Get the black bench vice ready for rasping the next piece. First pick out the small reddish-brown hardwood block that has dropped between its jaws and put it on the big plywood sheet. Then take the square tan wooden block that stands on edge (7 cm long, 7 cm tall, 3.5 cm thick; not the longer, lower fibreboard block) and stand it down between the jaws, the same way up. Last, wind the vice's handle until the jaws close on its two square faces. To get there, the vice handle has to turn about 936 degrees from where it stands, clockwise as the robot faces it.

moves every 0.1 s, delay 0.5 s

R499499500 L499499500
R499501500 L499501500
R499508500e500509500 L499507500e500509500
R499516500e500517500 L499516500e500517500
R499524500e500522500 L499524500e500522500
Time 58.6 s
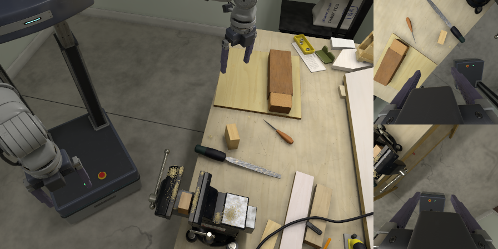C553 R436660322500600500414500449080e418597340 L542660431500600500414500448080e519597440

R499529500e500524500 L499529500e500524500
R499530500e500525500 L499530500e500525500
R499530500e500524500 L499530500e500524500
R499530500e500524500 L499529500e500524500
R499528500e500524500 L499528500e500524500
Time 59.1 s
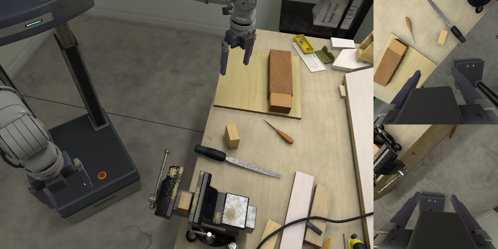C553 R436663322500600500414500449080e418600340 L542663431500600500414500448080e519600440

R499523500e500524500 L499523500e500524500
R499515500e500516500 L499514500e500516500
hold
hold
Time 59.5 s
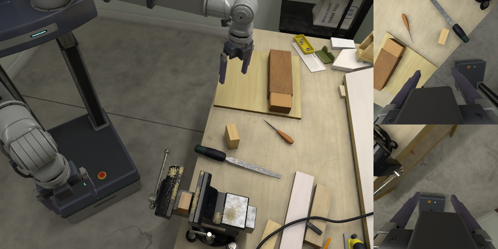C553 R436674322500600500414500449080e418613340 L542675431500600500414500448080e519613440

hold
hold
L494499488499497499490
L489499474498494498500
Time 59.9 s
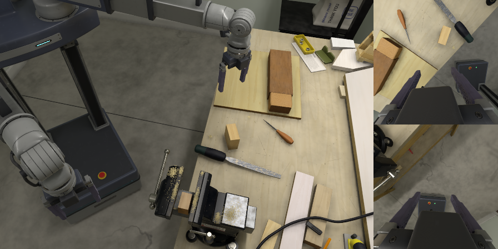C553 R436682322500600500414500449080e418620340 L542682431500600500414500448080e519620440

L483498459498491496500
L481498450497489496500
L479498445497488495500
L479498445496488496500
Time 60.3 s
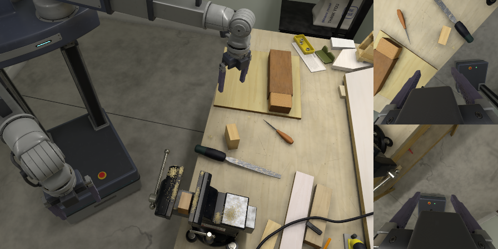C553 R436682322500600500414500449080e418619340 L542682431500600500414500448080e519619440

L478497445496488495500
L479497447496488496500
L479497447496488496500
L479497446496488496500
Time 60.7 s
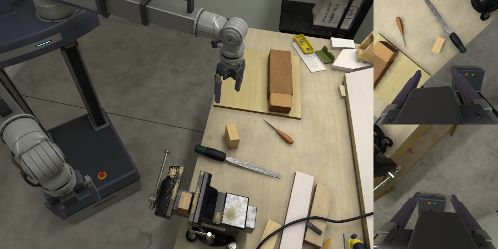C553 R436682322500600500414500449080e418619340 L537682417504600498421502439072e512619429

L478497446496488495500
L479496446496488495500
L479496446497488495500
L479496446497488496500
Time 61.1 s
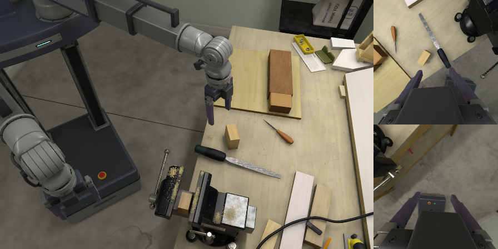C553 R436682322500600500414500449080e418619340 L529682395511599495432504427070e501619413

L478496446496488496500
L479495447496488496500
L480495449496489495500
L481495452497489496500
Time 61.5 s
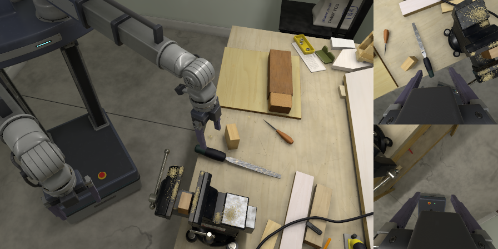C553 R435682322500600500414500449080e418620340 L521681373519598492446504416070e491620395

L483496458497491497500
L486496465497492497500
L490496475498494498500
L493497484499496498500
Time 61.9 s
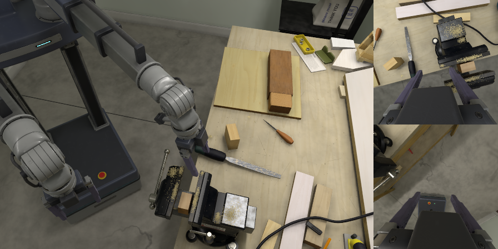C553 R435682322500600500414500449080e418620340 L513680352526596492461503408070e481620376

L496498492
hold
hold
hold
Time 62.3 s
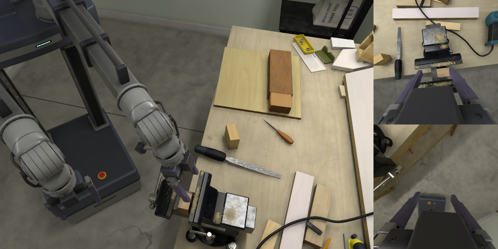C553 R435682322500600500414500449080e418620340 L506679333532594492475500403070e472620358

hold
hold
L500498502
hold
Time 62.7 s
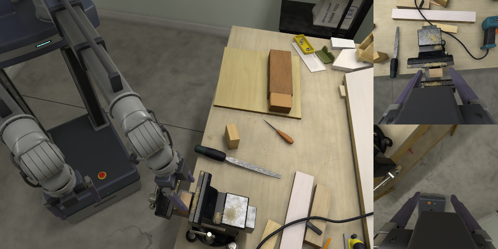C553 R435682322500600500414500449080e418620340 L505679330534594492477500403070e471620356

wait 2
L499499500
R499503501e500504500 L499503500e500504500
R499511501e500512500 L499511501e500512500
R499521501e500520500 L499521501e501520500
R500527500e500524500 L499527501e503524500
R500530500e500525500 L500530500e504525499
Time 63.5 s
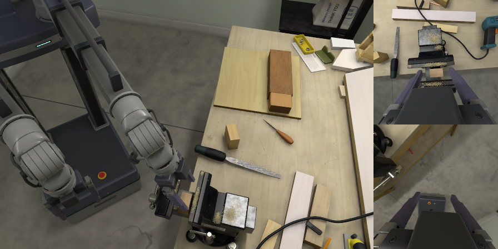C553 R435682322500600500414500449080e418620340 L505678330534594492477500403070e471620356

R500529500e500524500 L500528500e503524499
R499527501e500524500 L499526500e500524500
R499521501e499522500 L499520501e497522502
hold
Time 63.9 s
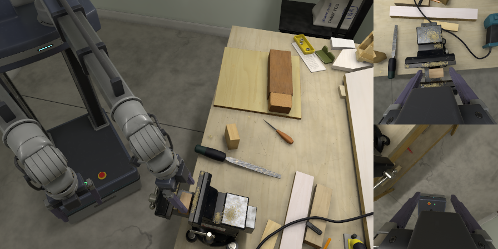C553 R435688322500600500414500449080e418624340 L505684330533594492477500403070e471624356

hold
hold
hold
hold
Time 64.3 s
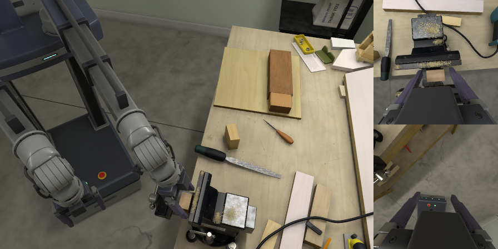C553 R435698322500600500414500449080e418634340 L505694330533594492477500403070e471634356

L499499500500500500460
L499499501500500500460
L499499501500500500460
hold
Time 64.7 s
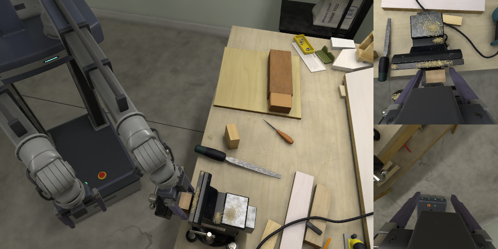C553 R435700322500600500414500449080e418637340 L505696330534594492477500403070e471637356

hold
L500499500500500500460
L500499500500500500460
L499499500499500500490
L499499501499500500490
L499499501500500500490
hold
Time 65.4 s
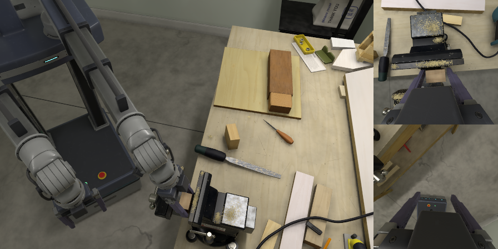C553 R435700322500600500414500449080e418637340 L505696330533594492477500403052e471637356

hold
hold
hold
R499497500 L500497500
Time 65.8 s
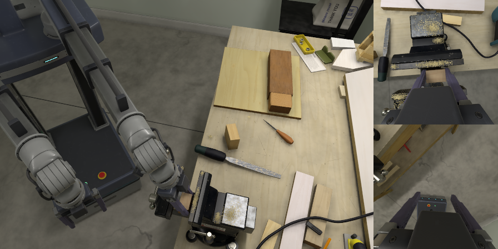C553 R435700322500600500414500449080e418637340 L505696330533594492477500403046e471637357

R499491500e500492500 L500491500e500492500
R499482500e500484500 L500482500e499484500
R500473501e500478500 L499473501e497478501
R500468501e500475500 L499468501e496475502
R500467501e500476500 L499467501e495476502
R499468501e500476500 L499468501e497476501
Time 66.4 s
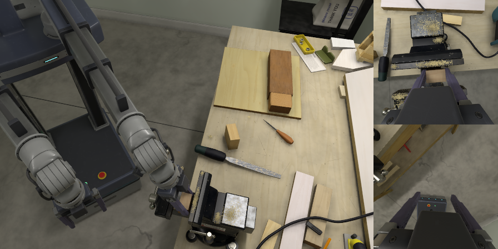C553 R435700322500600500414500449080e418637340 L505696330533594492477500403046e471637356

R499469501e500476500 L499470501e499476501
R499474501e500476500 L500475500e503476499
R499483500 L500484500e503485499
hold
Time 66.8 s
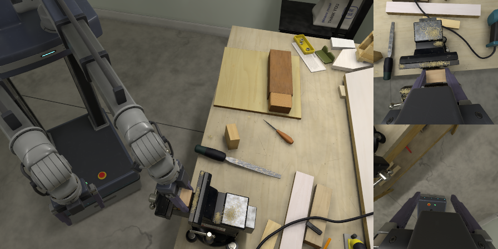C553 R435692322500600500414500449080e418629340 L505688330534594492477500403046e470629357

R500500500
hold
hold
R499499501
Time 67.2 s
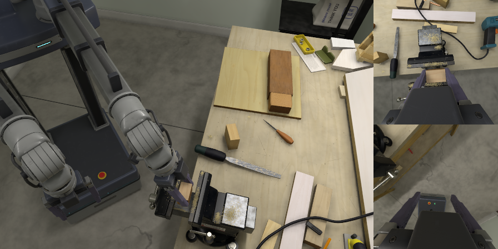C553 R435681322500600500414500449080e418617340 L505677330534594492477500403046e471617356

L501498505
L506499517
L512499530
L518498543
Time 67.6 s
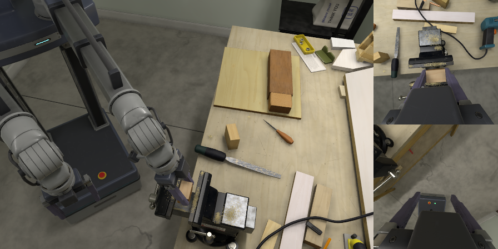C553 R436680322500600500414500449080e418617340 L505677330533594492477500403046e471617356

L521498550
L523498553
L523499554
L522499553
L522499553
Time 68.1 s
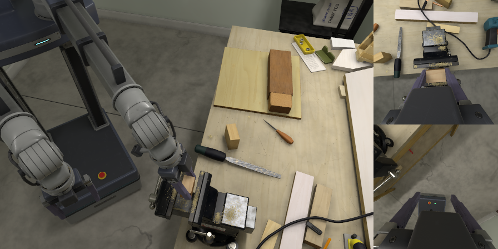C553 R435680322500600500414500449080e418617340 L508677338533594492477500403046e474617366

L522498553
L522498553
L522499553
L523499553
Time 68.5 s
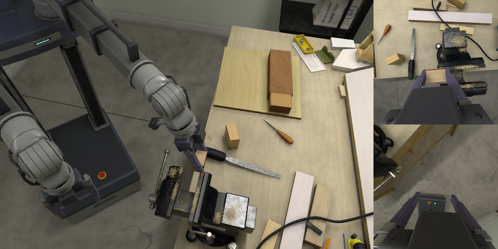C553 R435680322500600500414500449080e418617340 L516677356533594492477500403046e479617380

L523499553
L523498552
L522498552
L522499553
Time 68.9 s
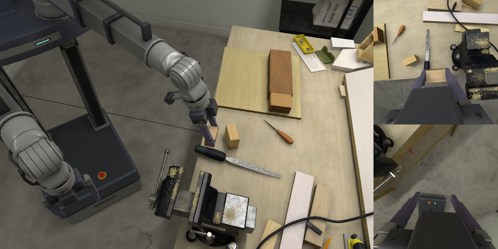C553 R435680322500600500414500449080e418617340 L525677377533594492477500403046e486617399

L522499553
L522499553
L522498553
L522498553
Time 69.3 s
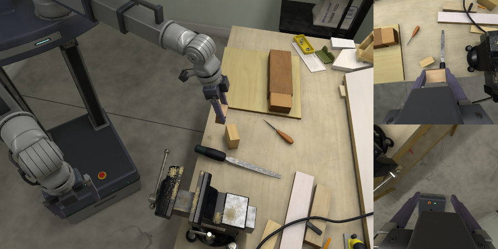C553 R436680322500600500414500449080e418617340 L534677398533594492477500403046e493617417

L522498552
L523499552
L523499552
L522499552
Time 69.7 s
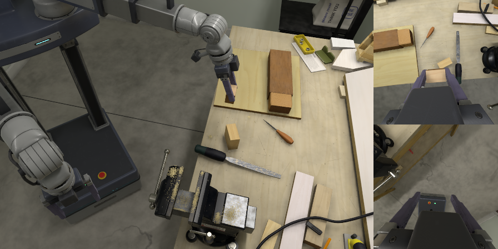C553 R436680322500600500414500449080e418617340 L543677419533594492477500403046e500617435

L521498550
L519498546
L516498539
L513498532
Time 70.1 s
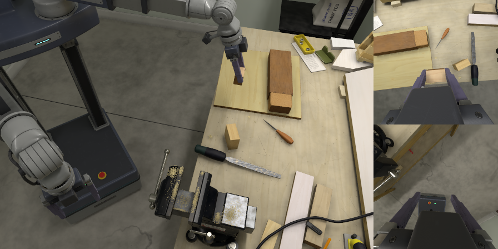C553 R436680322500600500414500449080e418617340 L552677440533594492477500403046e507617452

L509498522
L505498514
L501498506
hold
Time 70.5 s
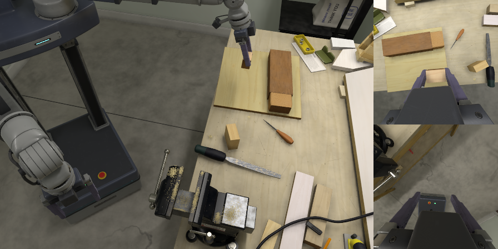C553 R436680322500600500414500449080e418617340 L561677459533594492477500403046e515617469

hold
L499499500
R499502500 L499501500
R499507500e500508500 L499506500e500508500
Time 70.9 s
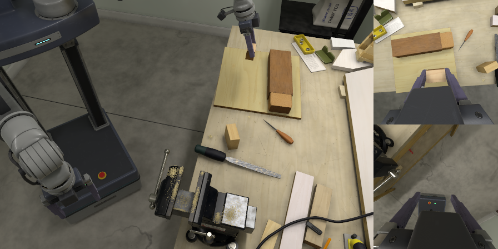C553 R436680322500600500414500449080e418617340 L565677469533594492477500403046e519617477

R499513500e500514500 L499512500e499514500
R499519500e500519500 L499518500e501519500
R499525500e500523500 L499524500e502523500
R499530500e500525500 L499529500e504525499
R499530499e500525500 L499529499e504525499
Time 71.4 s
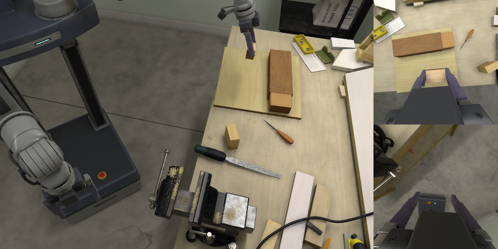C553 R436680322500600500414500449080e418618340 L565677470533594492477500403046e519618477

R499531499e500524500 L499529499e502524499
R499530500e500524500 L499528500e501524500
R499531500e500524500 L499528500e501524500
R499530500e500524500 L499528500e500524500
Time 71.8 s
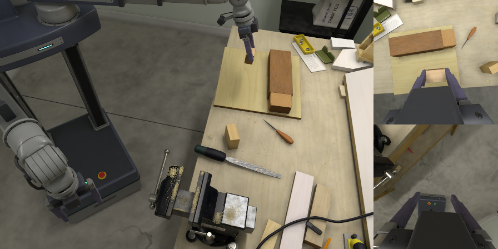C553 R436687322500600500414500449080e418625340 L565684470533594492477500403046e519625477

R499531500e500524500 L499528500e500524500
R499529500e500524500 L499527500e500524500
R499530500e500524500 L499527500e500524500
R499530500e500524500 L499528500e500524500
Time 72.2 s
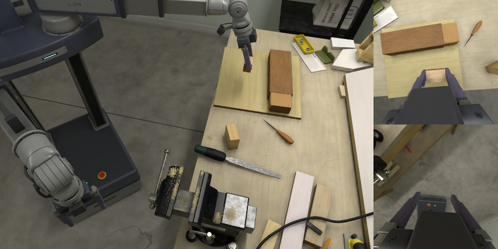C553 R436697322500600500414500449080e418635340 L565694470532595492477500403046e520635477

R499529500e500524500 L499527500e500524500
R499529500e500524500 L499527500e500524500
R499527500e500524500 L499525500e498524500
R499522500e500523500 L499520500e496523501
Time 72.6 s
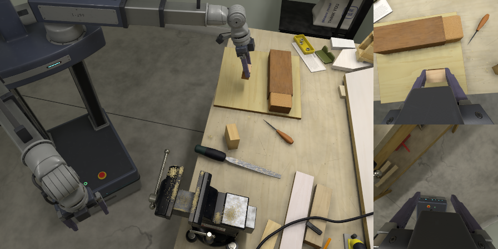C553 R436707322500600500414500449080e418645340 L565704470532595492477500403046e520645477

R499514500e500515500 L499513500e497515501
R499506499
hold
hold
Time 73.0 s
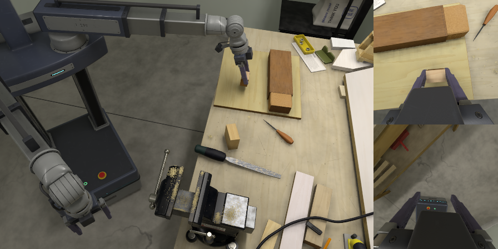C553 R435718322500600500414500449080e418655340 L565714470532594492477500403046e520655477

hold
hold
hold
R499501500 L499500500
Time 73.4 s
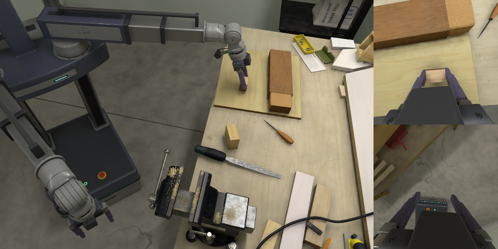C553 R435724322500600500414500449080e418661340 L565720470533594492477500403046e519661477

R499502500 L499501500
R499503500 L499502500
R499503500 L499502499
R499504500 L499503499
R499499500e500500500 L499498500e500500500
hold
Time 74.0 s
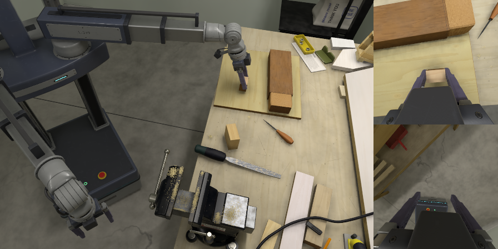C553 R435724322500600500414500449080e418661340 L565721470533594492477500403046e520661477

hold
hold
hold
L499498500500500500522
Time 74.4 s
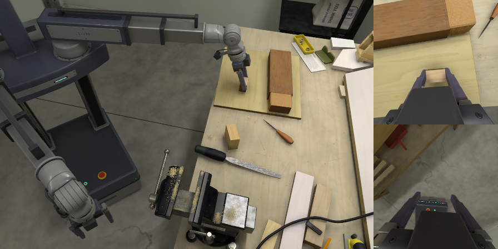C553 R435725322500600500414500449080e418663340 L565721470534594492477500403046e519663477

hold
hold
hold
hold
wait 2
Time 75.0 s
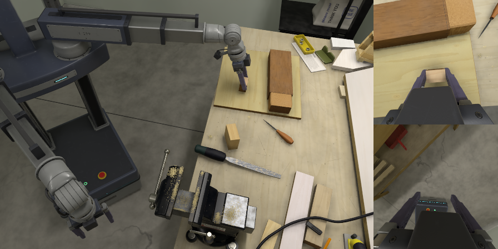C553 R435725322500600500414500449080e418662340 L565721470533594492477500403046e519662477

hold
R499498500 L500497500
R499492500e500493500 L500491500e501493500
R499483500e500484500 L499483500e500484500
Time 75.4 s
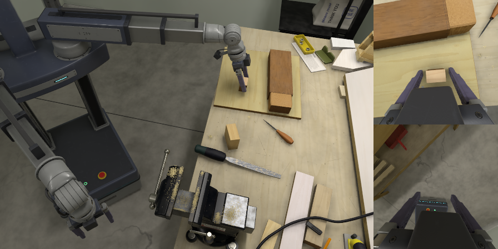C553 R435725322500600500414500449080e418662340 L565721470533594492477500403068e519662477

R499475500e500478500 L499475500e498478500
R499472500e500475500 L499471500e498475500
R500473500e500475500 L499472499e499475500
R500478499e500479500 L499478499e500479500
R499487499e500488500 L499486500e501488500
L499495500
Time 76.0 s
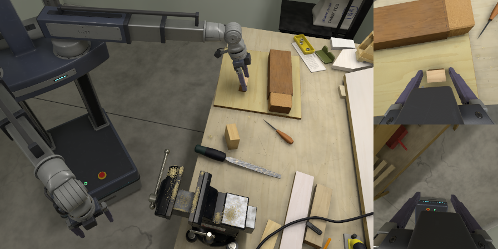C553 R435722322500600500414500449080e418660340 L565719470533594492477500403068e519660477

hold
hold
hold
L496498488500498499512
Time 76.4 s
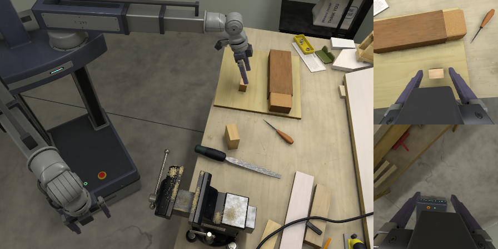C553 R436713322500600500414500449080e418650340 L565709470533594492477500403068e519650477

L492498475500496499500
L487497460500494498500
L485497453500492498500
L483497448500491498500
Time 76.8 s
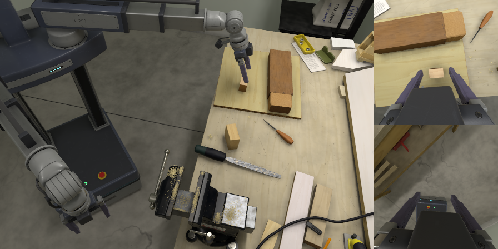C553 R435712322500600500414500449080e418649340 L565708470533594492477500403068e519649477

L484497448500491498500
L484497448500492497500
L484496448499492497500
L483496448499492498500
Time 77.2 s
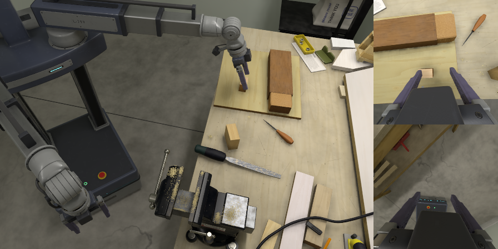C553 R435712322500600500414500449080e418649340 L562708459535593494483501402078e516649469

L484496448499491498500
L484497450500492498500
L485497453500492498500
L487497460500494499500
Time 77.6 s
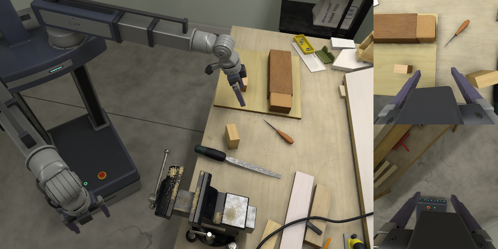C553 R435712322500600500414500449080e418649340 L556707438539592499495501400080e509649450

L489497466499495499500
R500498501 L492497476499496499500
L494498484500497499500
L497498492
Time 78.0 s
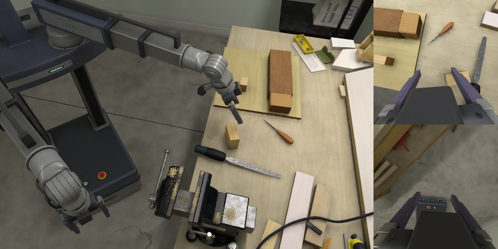C553 R435712322500600500414500449080e418649340 L550706418541591503506501400080e503649430

L498499497
hold
R499499500
hold
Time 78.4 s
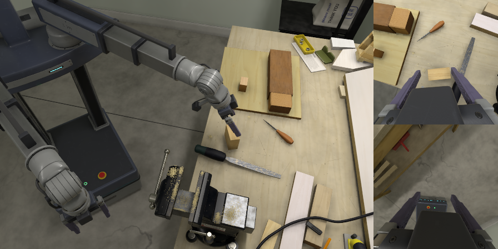C553 R435712322500600500414500449080e418649340 L547706406543590506514500401080e499649417

R499502500 L500501500
R499508500e500509500 L500508500e501509500
R499517500e500517500 L499517500e501517500
R499524500e500523500 L499524500e501523501
R499527500e500525500 L499527500e502525501
R500525500e500524500 L499524500e501524501
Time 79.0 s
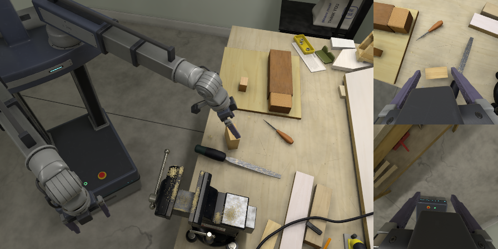C553 R435712322500600500414500449080e418649340 L546706404543590506514500401080e499649414

R500519500e500520500 L499519501e499520501
R499510501 Le499511500
hold
L499498500
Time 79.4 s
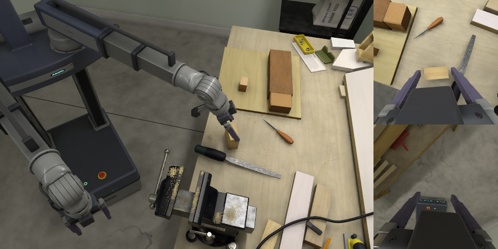C553 R435718322500600500414500449080e418655340 L546711404543590506514500401080e499655414

hold
R500499500
hold
L499499500500500500460
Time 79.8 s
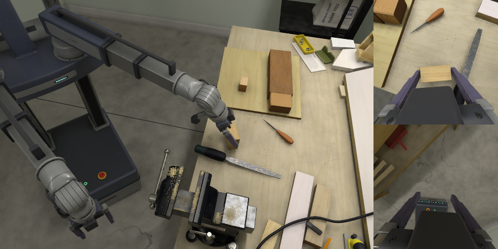C553 R435726322500600500414500449080e418663340 L546720404543590506514500401080e499663415

R499499500 L500499500500500500460
L500499500500500500460
hold
L499499500500500500460
L499499500500500500490
L499499500500500500490
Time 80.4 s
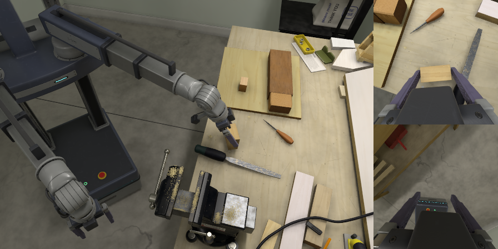C553 R435725322500600500414500449080e418663340 L546719404543590506514500401080e499663414

L499499500500500500490
hold
hold
hold
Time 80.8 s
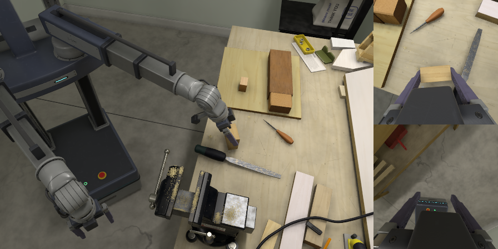C553 R435725322500600500414500449080e418663340 L546719404543590506514500401069e499663414

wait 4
L498499500
hold
hold
hold
L500498500
R499496500 L500496500
R499491500e500493500 L500491500e500493500
R499485500e500486500 L499485500e500486501
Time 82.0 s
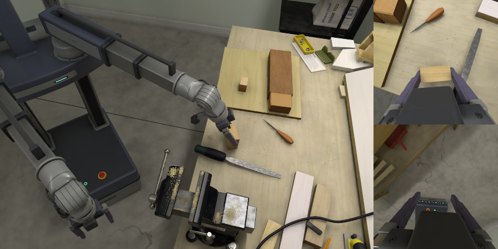C553 R435725322500600500414500449080e418663340 L546719404543590506514500401069e499663414

R499479500e500481500 L499479500e499481501
R500474500e500478500 L499473500e497478501
R500469500e500475500 L499468500e495475501
R499467501e500475500 L499467501e495475501
R499469501e500476500 L499469501e497476501
R499468500e500476500 L499469500e498476501
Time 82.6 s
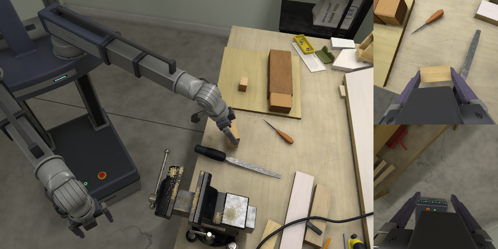C553 R435723322500600500414500449080e418660340 L546717404542590506514500401069e499660414

R500468500e500476500 L499470500e499476500
R499467500e500476500 L499469500e498476500
R499468500e500476500 L499469500e499476501
R499468500e500476500 L499470500e499476501
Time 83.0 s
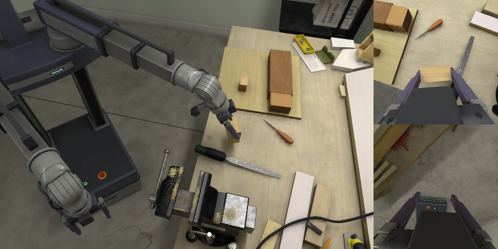C553 R435713322500600500414500449080e418650340 L546707404544590507514500401069e498650414

R499468500e500476500 L499469500e499476501
R499468500e500476500 L499469501e499476501
R499468501e500476500 L499469501e499476501
R499468501e500476500 L499469500e499476501
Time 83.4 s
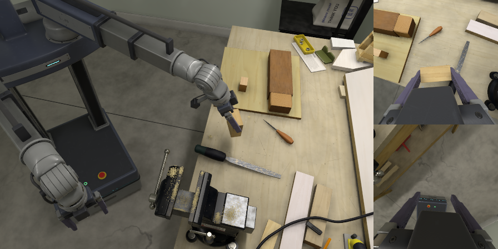C553 R435703322500600500414500449080e418640340 L546697404544590507514500401069e498640414

R499468500e500476500 L500470500e500476500
R499469500e500476500 L499471500e500476500
R499472500e500476500 L499473500e502476501
R499477500e500478500 L499478501e503478501
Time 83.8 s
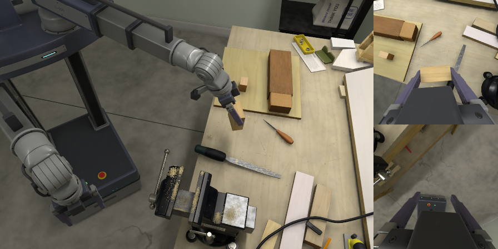C553 R435693322500600500414500449080e418630340 L546687404544589507514500401069e498630414

R499484500e500486500 L499485501e502486501
hold
hold
hold
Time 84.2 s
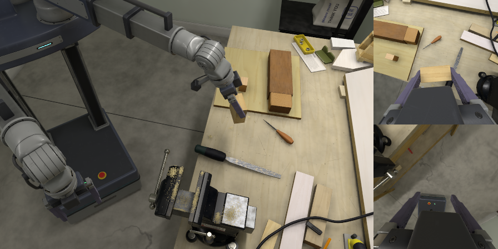C553 R435682322500600500414500449080e418618340 L546676404544590507514500401069e498618414

hold
L498498498
L493498489500502500500
L486498477500503500500
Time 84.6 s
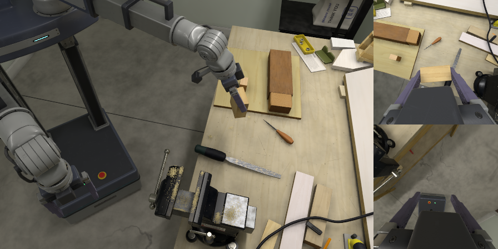C553 R435677322500600500414500449080e418614340 L546671404542590506514500401069e499614414

L478498465500505500500
L473498457500507500500
L470498453499508500500
L470498452499508500500
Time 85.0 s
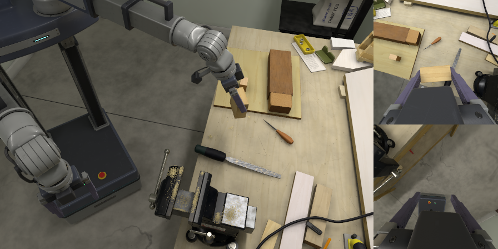C553 R435677322500600500414500449080e418614340 L546671404542590506514500401069e498614414

L471498452499507500500
L471499452500507500500
L471499453500508500500
L470499453500508500500
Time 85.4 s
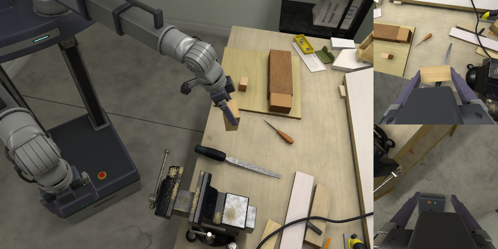C553 R435677322500600500414500449080e418614340 L537671389543590503506501400069e492614405

L470498453500508500500
L471498453500507500500
L472499455499507500500
R500499501 L473499457499507500500
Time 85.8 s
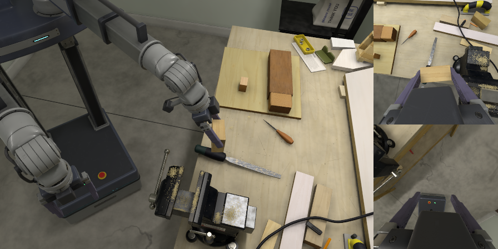C553 R435677322500600500414500449080e418614340 L526671370543590499496500400069e483614391

L476499463499506500500
L480498469500505500500
L486499478500504500500
L491499486
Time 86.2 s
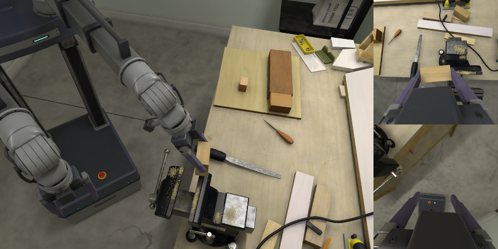C553 R435677322500600500414500449080e418614340 L515671351543590494486501401069e474614377

L495499493
hold
hold
hold
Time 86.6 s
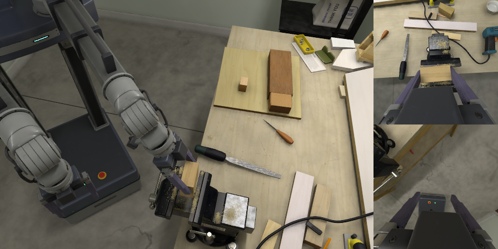C553 R435677322500600500414500449080e418614340 L506671337543590491478500402069e467614365

hold
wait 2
L499498502
hold
hold
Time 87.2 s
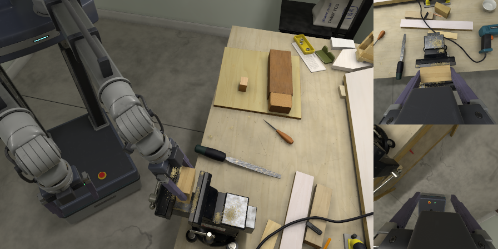C553 R435677322500600500414500449080e418614340 L505671334542590490477500403069e465614362

hold
L500499500
R499504500e500505500 L500503500e501505500
R499512500e500513500 L500511501e500513500
R499521500e500520500 L499521501e501520500
R499527501e500524500 L499527501e503524500
R499531501e500525500 L499530500e504525499
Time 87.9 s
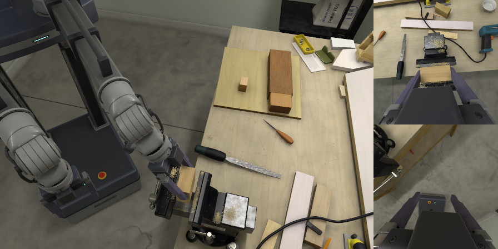C553 R435677322500600500414500449080e418614340 L505671334542590490477500403069e465614362

R500529501e500524500 L499528500e503524499
R500528501e500524500 L499527500e501524500
R500525501e500524500 L499523501e498524501
R499517500e500518500 L499515501e497518502
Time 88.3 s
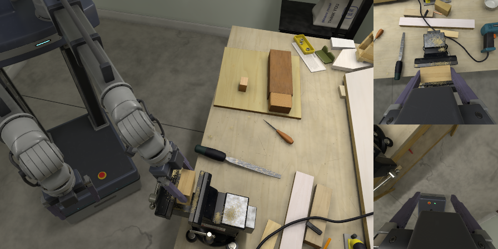C553 R435683322500600500414500449080e418619340 L505677334542590490477500403069e465619362

hold
hold
hold
hold
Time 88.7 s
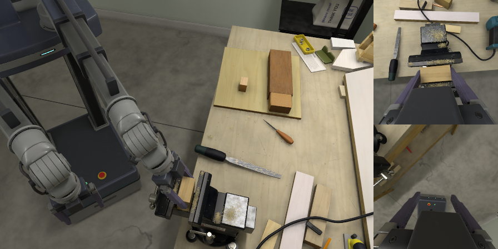C553 R435693322500600500414500449080e418629340 L505687334541591490477500403069e466629362

hold
hold
R499500501 L500500501
R499501501 L500501501
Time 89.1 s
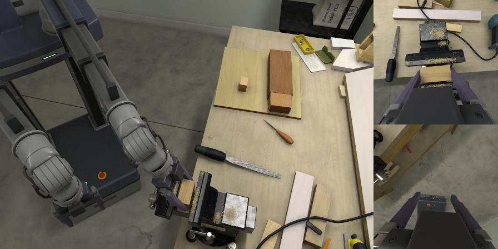C553 R435696321500600500414500449080e418633340 L505690334542590490477500403069e465633362

R500502501 L499502500
R500503501 L499502500
R500503501 L499503500
R499499501 L499498501
R500498500
L500498500
hold
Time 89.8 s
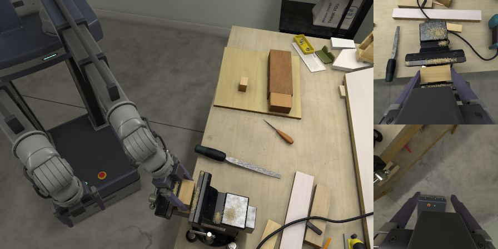C553 R435697322500600500414500449080e418634340 L505691334542590490477500403069e465634362

hold
L500498501500500500511
L499499501
hold
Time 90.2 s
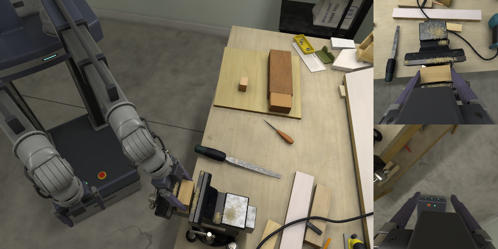C553 R435697322500600500414500449080e418634340 L505691334543590490477500403069e465634362

hold
hold
hold
R500498500 L500498500
R500493500e500494500 L500493500e500494500
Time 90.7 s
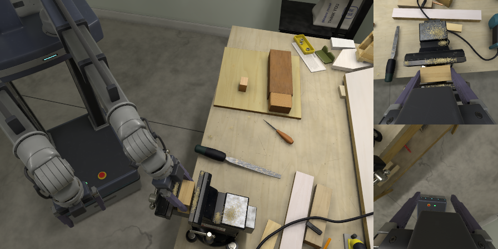C553 R435697322500600500414500449080e418634340 L505691334542590490477500403071e465634362

R500485501e500486500 L500484501e500486500
R499477501e500479500 L499476501e499479501
R499473501e500476500 L499473501e499476500
R499476500e500477500 L499476500e500477500
R499484500e500485500 L499484500e500485500
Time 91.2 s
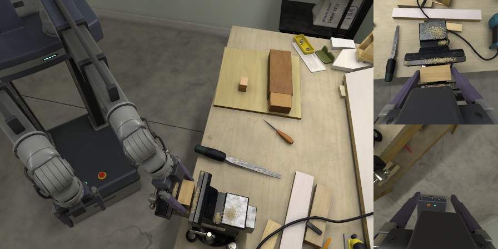C553 R435697322500600500414500449080e418634340 L505691334542590490477500403080e465634362

hold
L500498501
hold
R500499501
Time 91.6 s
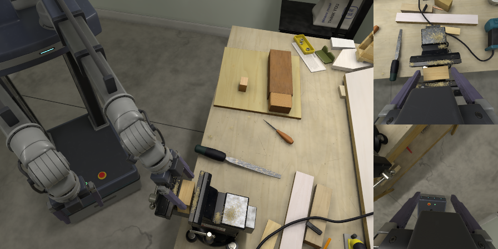C553 R435689322500600500414500449080e418627340 L505683334542590490477500403080e465627362

hold
R500498501500500500460 L499498501
R504498504498498497460 L497499506500502500500
R508498508495496494460 L495499514500503500500
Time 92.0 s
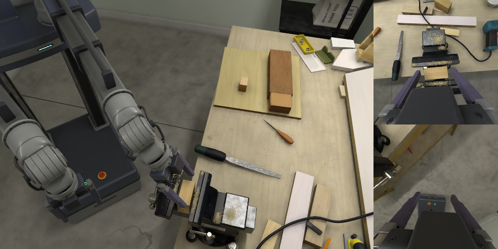C553 R435686322500600500414500449080e418623340 L505680334542590490477500403080e465623362

R513497513493493490500 L493499522500505500500
R517495516491491488500 L492499528500507501500
R519493517490490486500 L491499530500508501500
R520490518489490486460 L491499531500507501500
R520488517489491486460 L491499530500507500500
R520486517490491486460 L491499529501507501500
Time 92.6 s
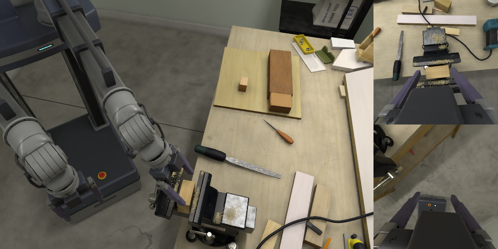C553 R437686323504600497416502446080e417623343 L504680336542590489475500403080e465623364

R520484518490490486460 L491500530501507501500
R519483518490490486460 L491500530501507501500
R520481518490490485500 L490500530500508500500
R520479518490490485500 L490500530500508500500
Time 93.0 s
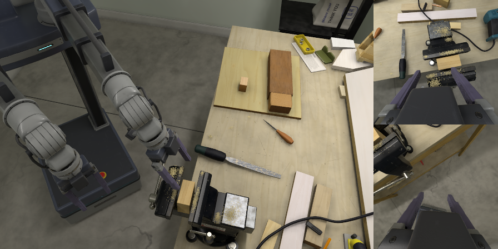C553 R444684329522597486424508435058e412623355 L501680347540590485466500406080e462623378

R520477518490490486500 L491500530500507500500
R519475519490490486500 L491499530501507501500
R519474519490490486500 L491500530501507501500
R519472519490490486500 L491500530500508501500
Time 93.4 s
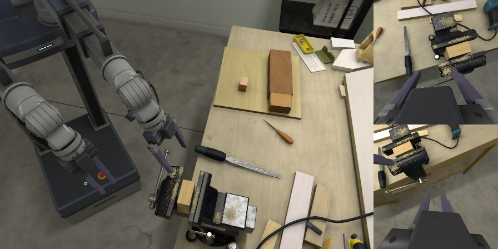C553 R453679336542588478435511425022e407623367 L497680359537591482457500410080e459623391

R519471519489490486500 L491500530500508500500
R519470519489491485500 L491500530500507500500
R518470519490491486500 L491500528500507501500
R517471518491491487500 L492500527501507501500
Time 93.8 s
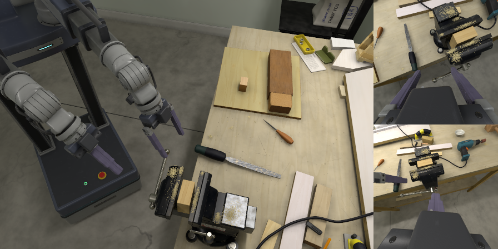C553 R461670343561575473449512415000e403623376 L494681371535591479447500415080e456623404

R515474516492492488500 L492500524501506500500
R513477513493493490500 L493500520501505500500
R509483509495495493500 L495499514
R505488506497496495500 L497499510500502500500
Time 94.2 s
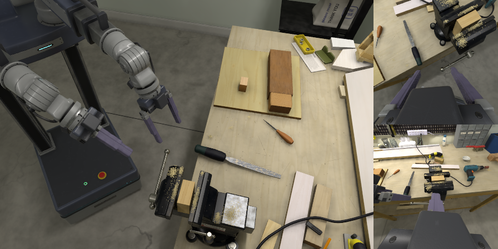C553 R468660351577558473462507408000e400623383 L490681383532592475439500421080e453623417

R502493503
R500496501 L499499502
hold
R500499500500500500500
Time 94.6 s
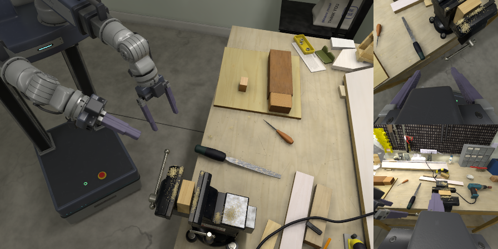C553 R475649358588541477474501403000e399623387 L487681393529592473432500427080e451623428

hold
hold
R499499500
L499499499
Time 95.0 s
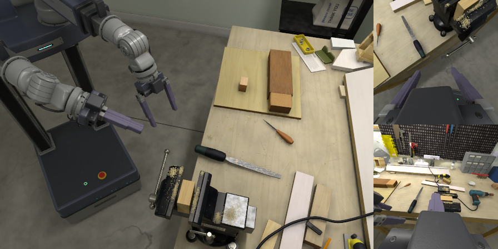C553 R476647359590537478477500403000e399623387 L487681395528592473431500428080e451623429

R499498500
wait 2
R499499500500500500500
hold
R499500500 L500500499
R500503500 L500503499
R500507500e500508500 L499507500e501508500
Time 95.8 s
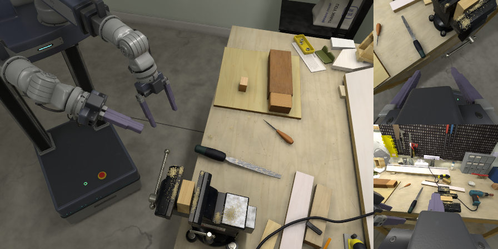C553 R476647359590537478477500403000e399623387 L486681395528592473431500428080e451623429

R500512500e500513500 L499512500e501513500
R499516500e500517500 L499517500e501517500
R499521500e500521500 L500521500e501521499
R499525500e500523500 L500525500e502523499
R500529500e502524499 L500529500e504524497
R500529500e502524499 L499530500e504524497
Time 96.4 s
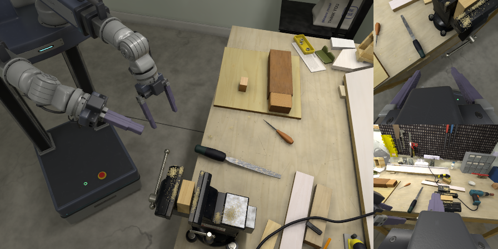C553 R476649359590537478477500403000e399625387 L486683395528592473431500428080e451625429

R500528500e501524500 L499529500e502524498
R499527500e500524500 L499529500e502524499
R499526500e500524500 L500528500e501524499
R499526500e500524500 L500528500e501524499
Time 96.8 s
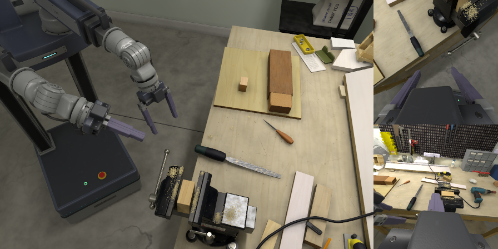C553 R476658359590537478477500403000e399633387 L487692395528592473431500428080e451633429

R499525499e500524500 L500528500e501524500
R499525499e500524500 L499528500e501524500
R500526500e500524500 L499528500e501524499
R500526500e501524500 L499528500e501524499
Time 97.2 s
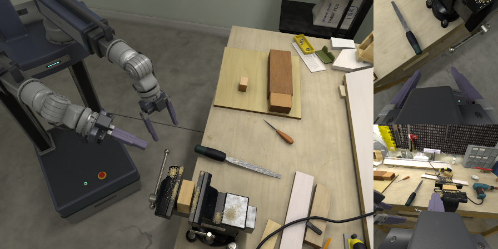C553 R476668359590539479477500403000e399643387 L486702395527593474431500428080e451643429

R500526500e500524500 L500528500e501524499
R499526500e500524500 L500528500e501524499
R499527500e500524500 L499530500e502524499
R499526500e500524500 L499529500e502524499
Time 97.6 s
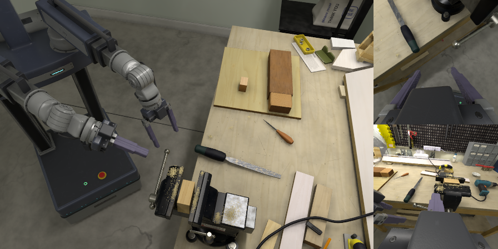C553 R476678359590538478477500403000e399653387 L487712395527593474431500428080e451653429

R500526500e500524500 L499528499e501524499
R500526500e500524500 L500529499e501524499
R500527500e500524500 L500529500e502524499
R499526500e500524500 L500529500e501524500
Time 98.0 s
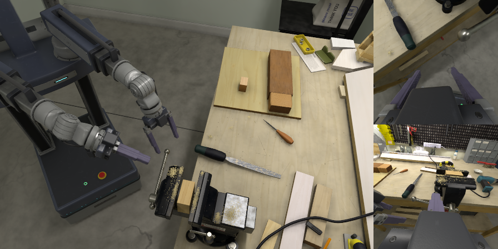C553 R476688359590539478477500403000e399663387 L487722395527593474431500428080e451663429

R499526500e500524500 L499529500e501524500
R499525500e500524500 L499528500e501524500
R500525500e500524500 L499528500e501524500
R500525500e500524500 L500527500e501524500
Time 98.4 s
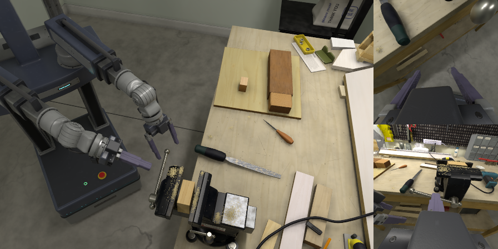C553 R476698359590539478477500403000e399673387 L486732395527593474431500428080e451673428

R500522500e499524500 L500525500e500524501
R499518500e498522500 L500520500e499522502
R499513500e499516500 L499514500e499516502
R499507500e500509500 L499508500e500509501
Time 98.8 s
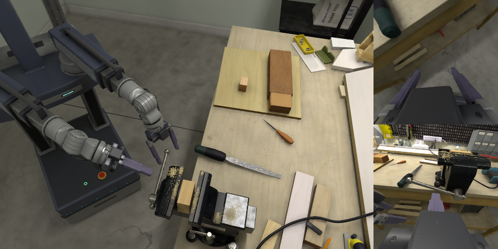C553 R476708359590538478477500403000e399683387 L486742395527593474431500428080e451683428

hold
L500500500
hold
hold
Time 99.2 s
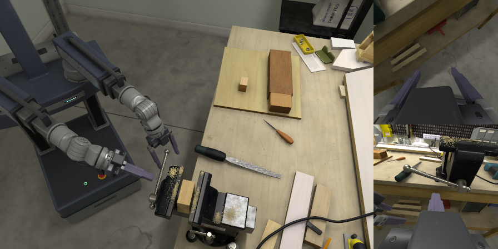C553 R476717359590537478477500403000e399693387 L486751395528592473431500428080e451693429

R509500497
R517499494
R522498494500500499500
R520495495499500498500
R516491498499500496500
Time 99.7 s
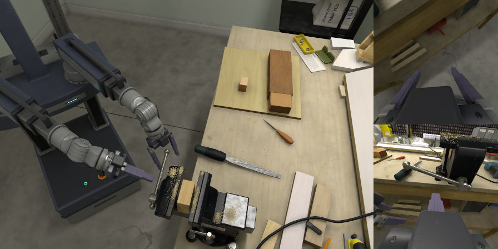C553 R476718359590537478477500403000e399695387 L486753395528592473431500428080e451695429

R510487499498500494500
R504482500498500492500
R500478499498500490500
R499473496497500488500
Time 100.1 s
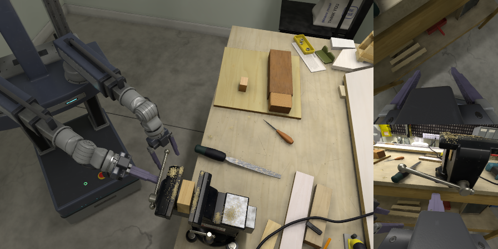C553 R481718358590537478477500403000e404695385 L486753395528592473431500428080e451695429

R498468491496500486500
R496465484496500485500
R494466477497500485500
R492471469497500488500
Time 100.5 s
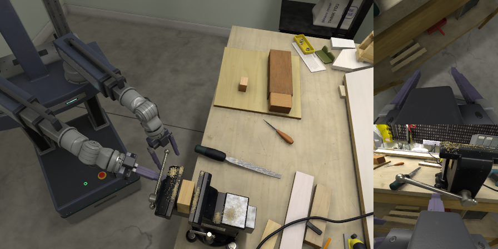C553 R486714357593530478477500403000e407695385 L486753395528592473431500428080e451695429

R490478464498501491500
R490488460
R489498459500501499500
R490508460501500504500
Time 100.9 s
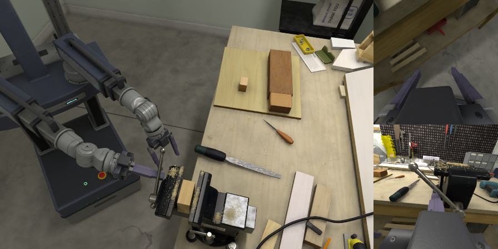C553 R486703354597512477477500403000e405695383 L487753395528592473431500428080e451695429

R491517463502500508500
R492527468503500512500
R493534474504501516500
R496540484504501519500
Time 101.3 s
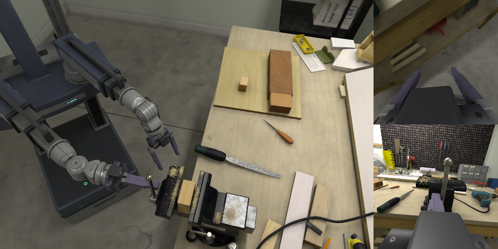C553 R483695341597500477477500403000e403695372 L487753395528592473431500428080e451695429

R497543493505500520500
R499544502505500521500
R501542510505500521500
R503537519504500519500
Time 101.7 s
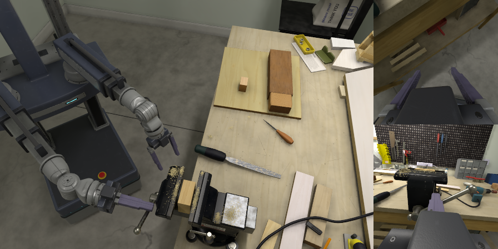C553 R479702326597512478477500403000e401695357 L486753395528592473431500428080e451695429

R505532527504500517500
R507524534503500513500
R508516537502500509500
R509506540501500504500
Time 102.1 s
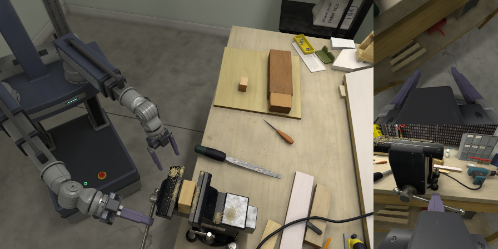C553 R479717323591535479477500403000e404695354 L486753395528592473431500428080e451695429

R510497540500500499500
R511486539499499493500
R511477536497499488500 L500499500
R510468530496499484500
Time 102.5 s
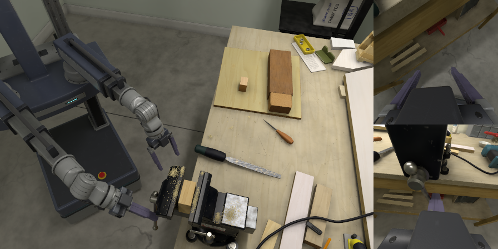C553 R481729332581555480477500403000e411695361 L486753395528592473431500428080e451695429

R508461525496499482500
R506457515495499480500
R504454507495500479500
R501454496495500479500
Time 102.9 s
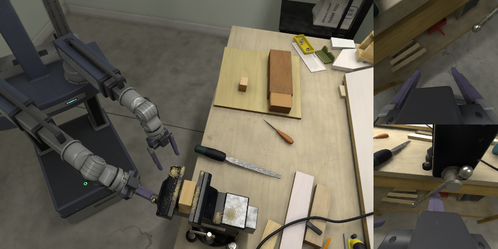C553 R484729347581555480476500403000e413695374 L486753395528592473431500428080e451695429

R498455487495500480500
R494460477496500483500
R493467472496501486500
R494479478498501491500
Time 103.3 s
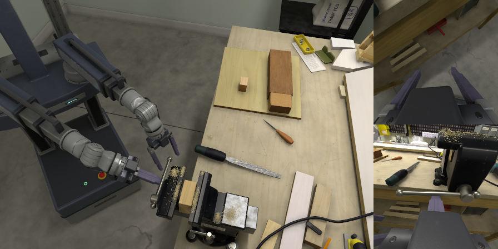C553 R487717356591535478477500403000e409695384 L487753395528592473431500428080e451695429

hold
R498496498 L499499501
hold
hold
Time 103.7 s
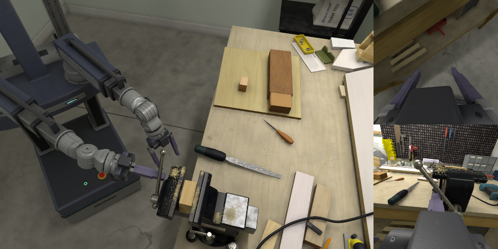C553 R487701352597509478477500403000e406695381 L487753395528592473431500428080e451695429

R494495485499500498500
R490492470499500497500 L500499500
R488497459500501499500
R488505459501501503500
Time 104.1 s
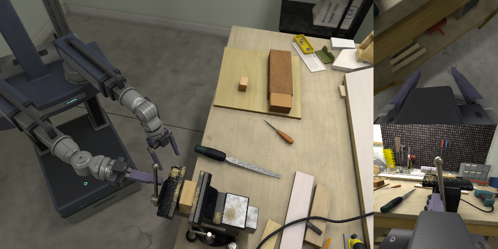C553 R486696347597502477477500403000e405695377 L486753395528592473431500428080e451695429

R489515461501501507500
R491523465502500511500
R493532472504500515500
R495538480505500518500
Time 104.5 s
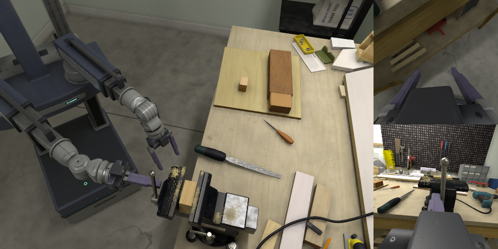C553 R484695342597499477477500403000e404695372 L487753395528592473431500428080e451695429

R497542490505501520500
R499543499505501521500
R501542509505500521500
R502539516505500520500
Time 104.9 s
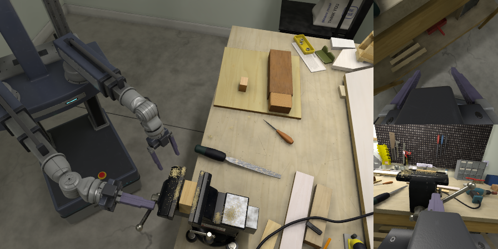C553 R480701326597510477477500403000e402695357 L487753395528592473431500428080e451695429

R504534524504500517500
R506527531503500515500
R508518536502500510500
R509509539501500506500
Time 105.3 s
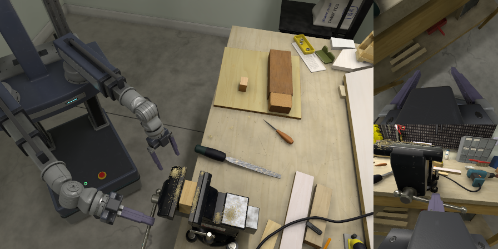C553 R480715323592532478477500403000e405695355 L487753395528592473431500428080e451695429

R510499540500500500500
R511490540499499495500
R511480537498499490500 L500499500
R510471533497499486500
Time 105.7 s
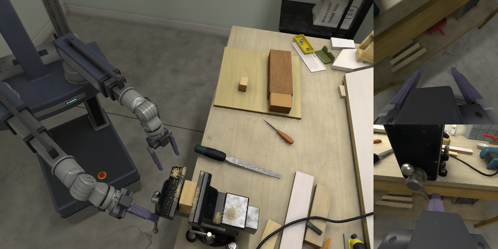C553 R481729331582554480476500403000e411695360 L486753395528592473431500428080e451695429

R509463526496499482500
R507458518495499480500 L499499500
R504454509495499479500
R502453500495500479500
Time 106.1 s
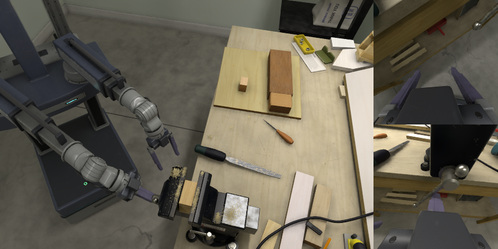C553 R485730345581555479476499403000e414695373 L486753395528592473431500428080e451695429

R498455489495500480500
R496458481495500482500
R493464471496501485500
R491472466497501488500
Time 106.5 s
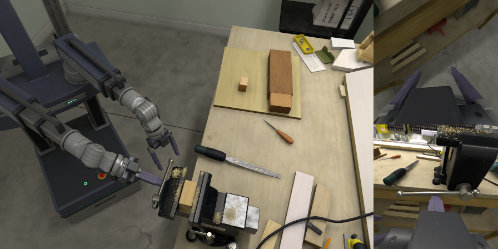C553 R488716356592533478477500403000e409695384 L486753395528592473431500428080e451695429

R490482461 L500499500
R489491459
R489502459501501501500
R489511460501501505500
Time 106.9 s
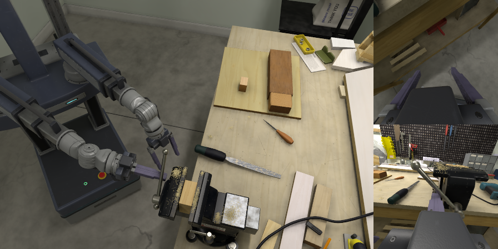C553 R488702353597511477477500403000e407695381 L486753395528592473431500428080e451695429

R491521464502500510500
R492530470503500513500
R494537478504501517500
R496541486505501519500
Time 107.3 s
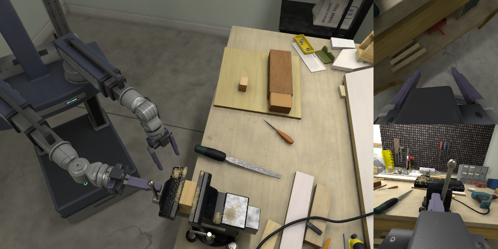C553 R485695339597500477477500403000e405695370 L487753395528592473431500428080e451695429

R498541495505501519500
R499538502505500518500
R500531507504500515500
R501525509503500513500
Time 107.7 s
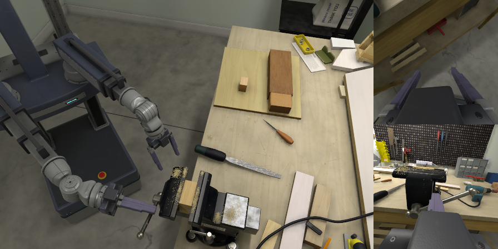C553 R481702325597511477477500403000e403695357 L486752395528592473431500428080e451695429

R502518510502500509500
R502513509501500507500
R501507506
hold
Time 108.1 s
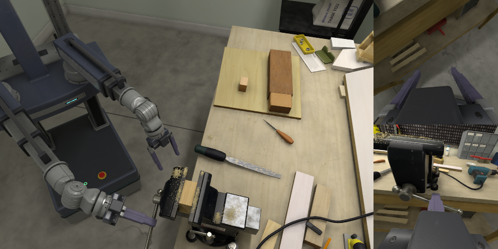C553 R481717322591536478476500403000e406695354 L487753395528592473431500428080e451695429

hold
hold
R500500501501500500500
R501502503501499501500
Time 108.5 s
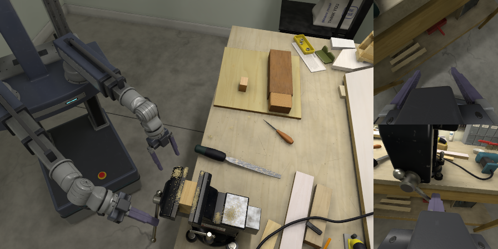C553 R481725326585548479476500403000e410695356 L487753395528592473431500428080e451695429

R501503505501499502500
R501504506501499502500
R501504505501500502500
R501504505501500502500
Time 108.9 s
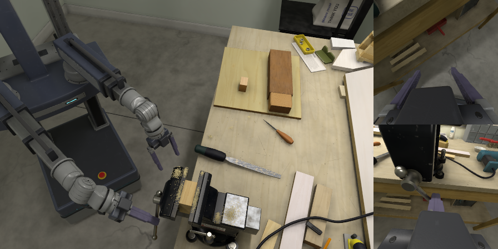C553 R481726326584550479476499403000e411695357 L487753395528592473431500428080e451695429

R501504505500500502500
R501503506500500502500
R501503506501500502500
R501503506501500502500
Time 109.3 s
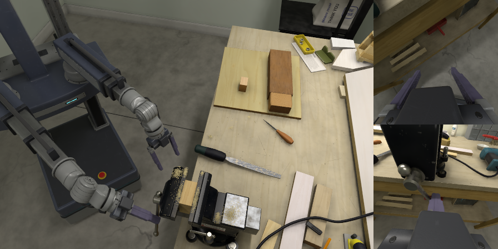C553 R482728328583552481477501403000e412695358 L487753395528592473431500428080e451695429

R501503506
R501503507500499502500
R502503508
R502503508501499502500
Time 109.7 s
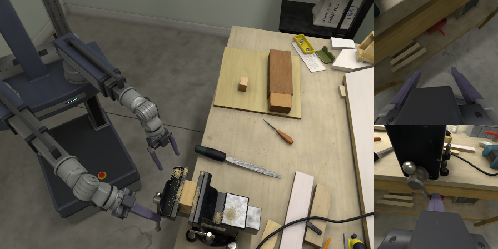C553 R482729330582554480477500403000e413695359 L487752395528592473431500428080e451695429

R502503509501500502500
R500500499500500500500 L500499500
R499500498500499500500
hold
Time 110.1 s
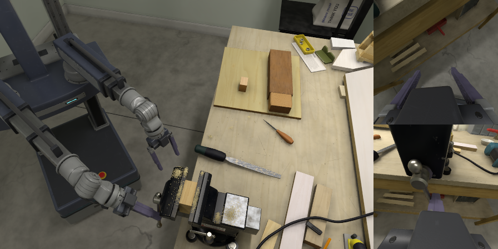C553 R483730332581556481477500403000e414695360 L486752395528592473431500428080e451695429

hold
R500499500
L500499500
R499499499
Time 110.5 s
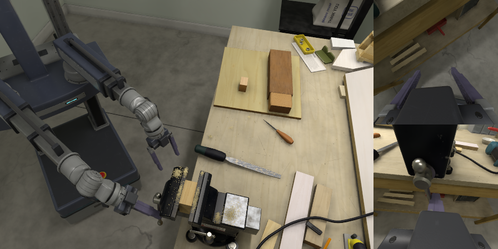C553 R483730332580556480476500403000e414695361 L487752395528592473431500428080e451695429

R496497496500500499500
R490495494500501498540
R479494497500501498540 L499499500
R469495502499500498540
R462496506499500499540
R462497507500500499540
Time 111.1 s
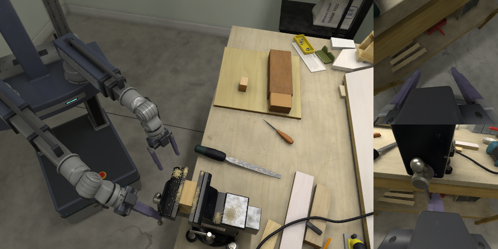C553 R483730332580557481477500403000e414695360 L487753395528592473431500428080e451695429

R465498507500500499540
R471499507500500500540
R477500506500500500540
R484500504500500500540
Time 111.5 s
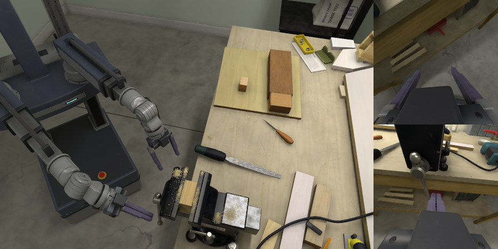C553 R474729331582554480477500403006e407695361 L487752395528592473431500428080e451695429

R492499502500500500534
hold
hold
hold
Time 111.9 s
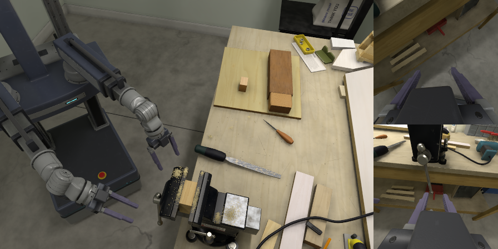C553 R461728334582554480476500403042e394695364 L487752395528592473431500428080e451695429

hold
hold
R499499500
hold
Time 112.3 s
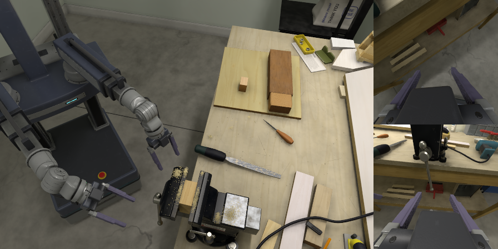C553 R458728335582554480477500403078e390695366 L487752395528592473431500428080e451695429

hold
hold
hold
hold
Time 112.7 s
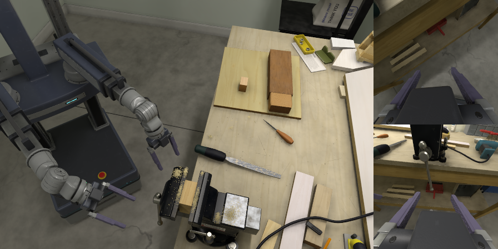C553 R458728335582554480476500403080e390695366 L487752395528592473431500428080e451695429

hold
hold
hold
hold
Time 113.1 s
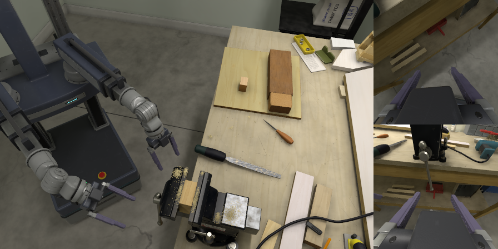C553 R458728335582554480476500403080e390695366 L487752395528592473431500428080e451695429

done
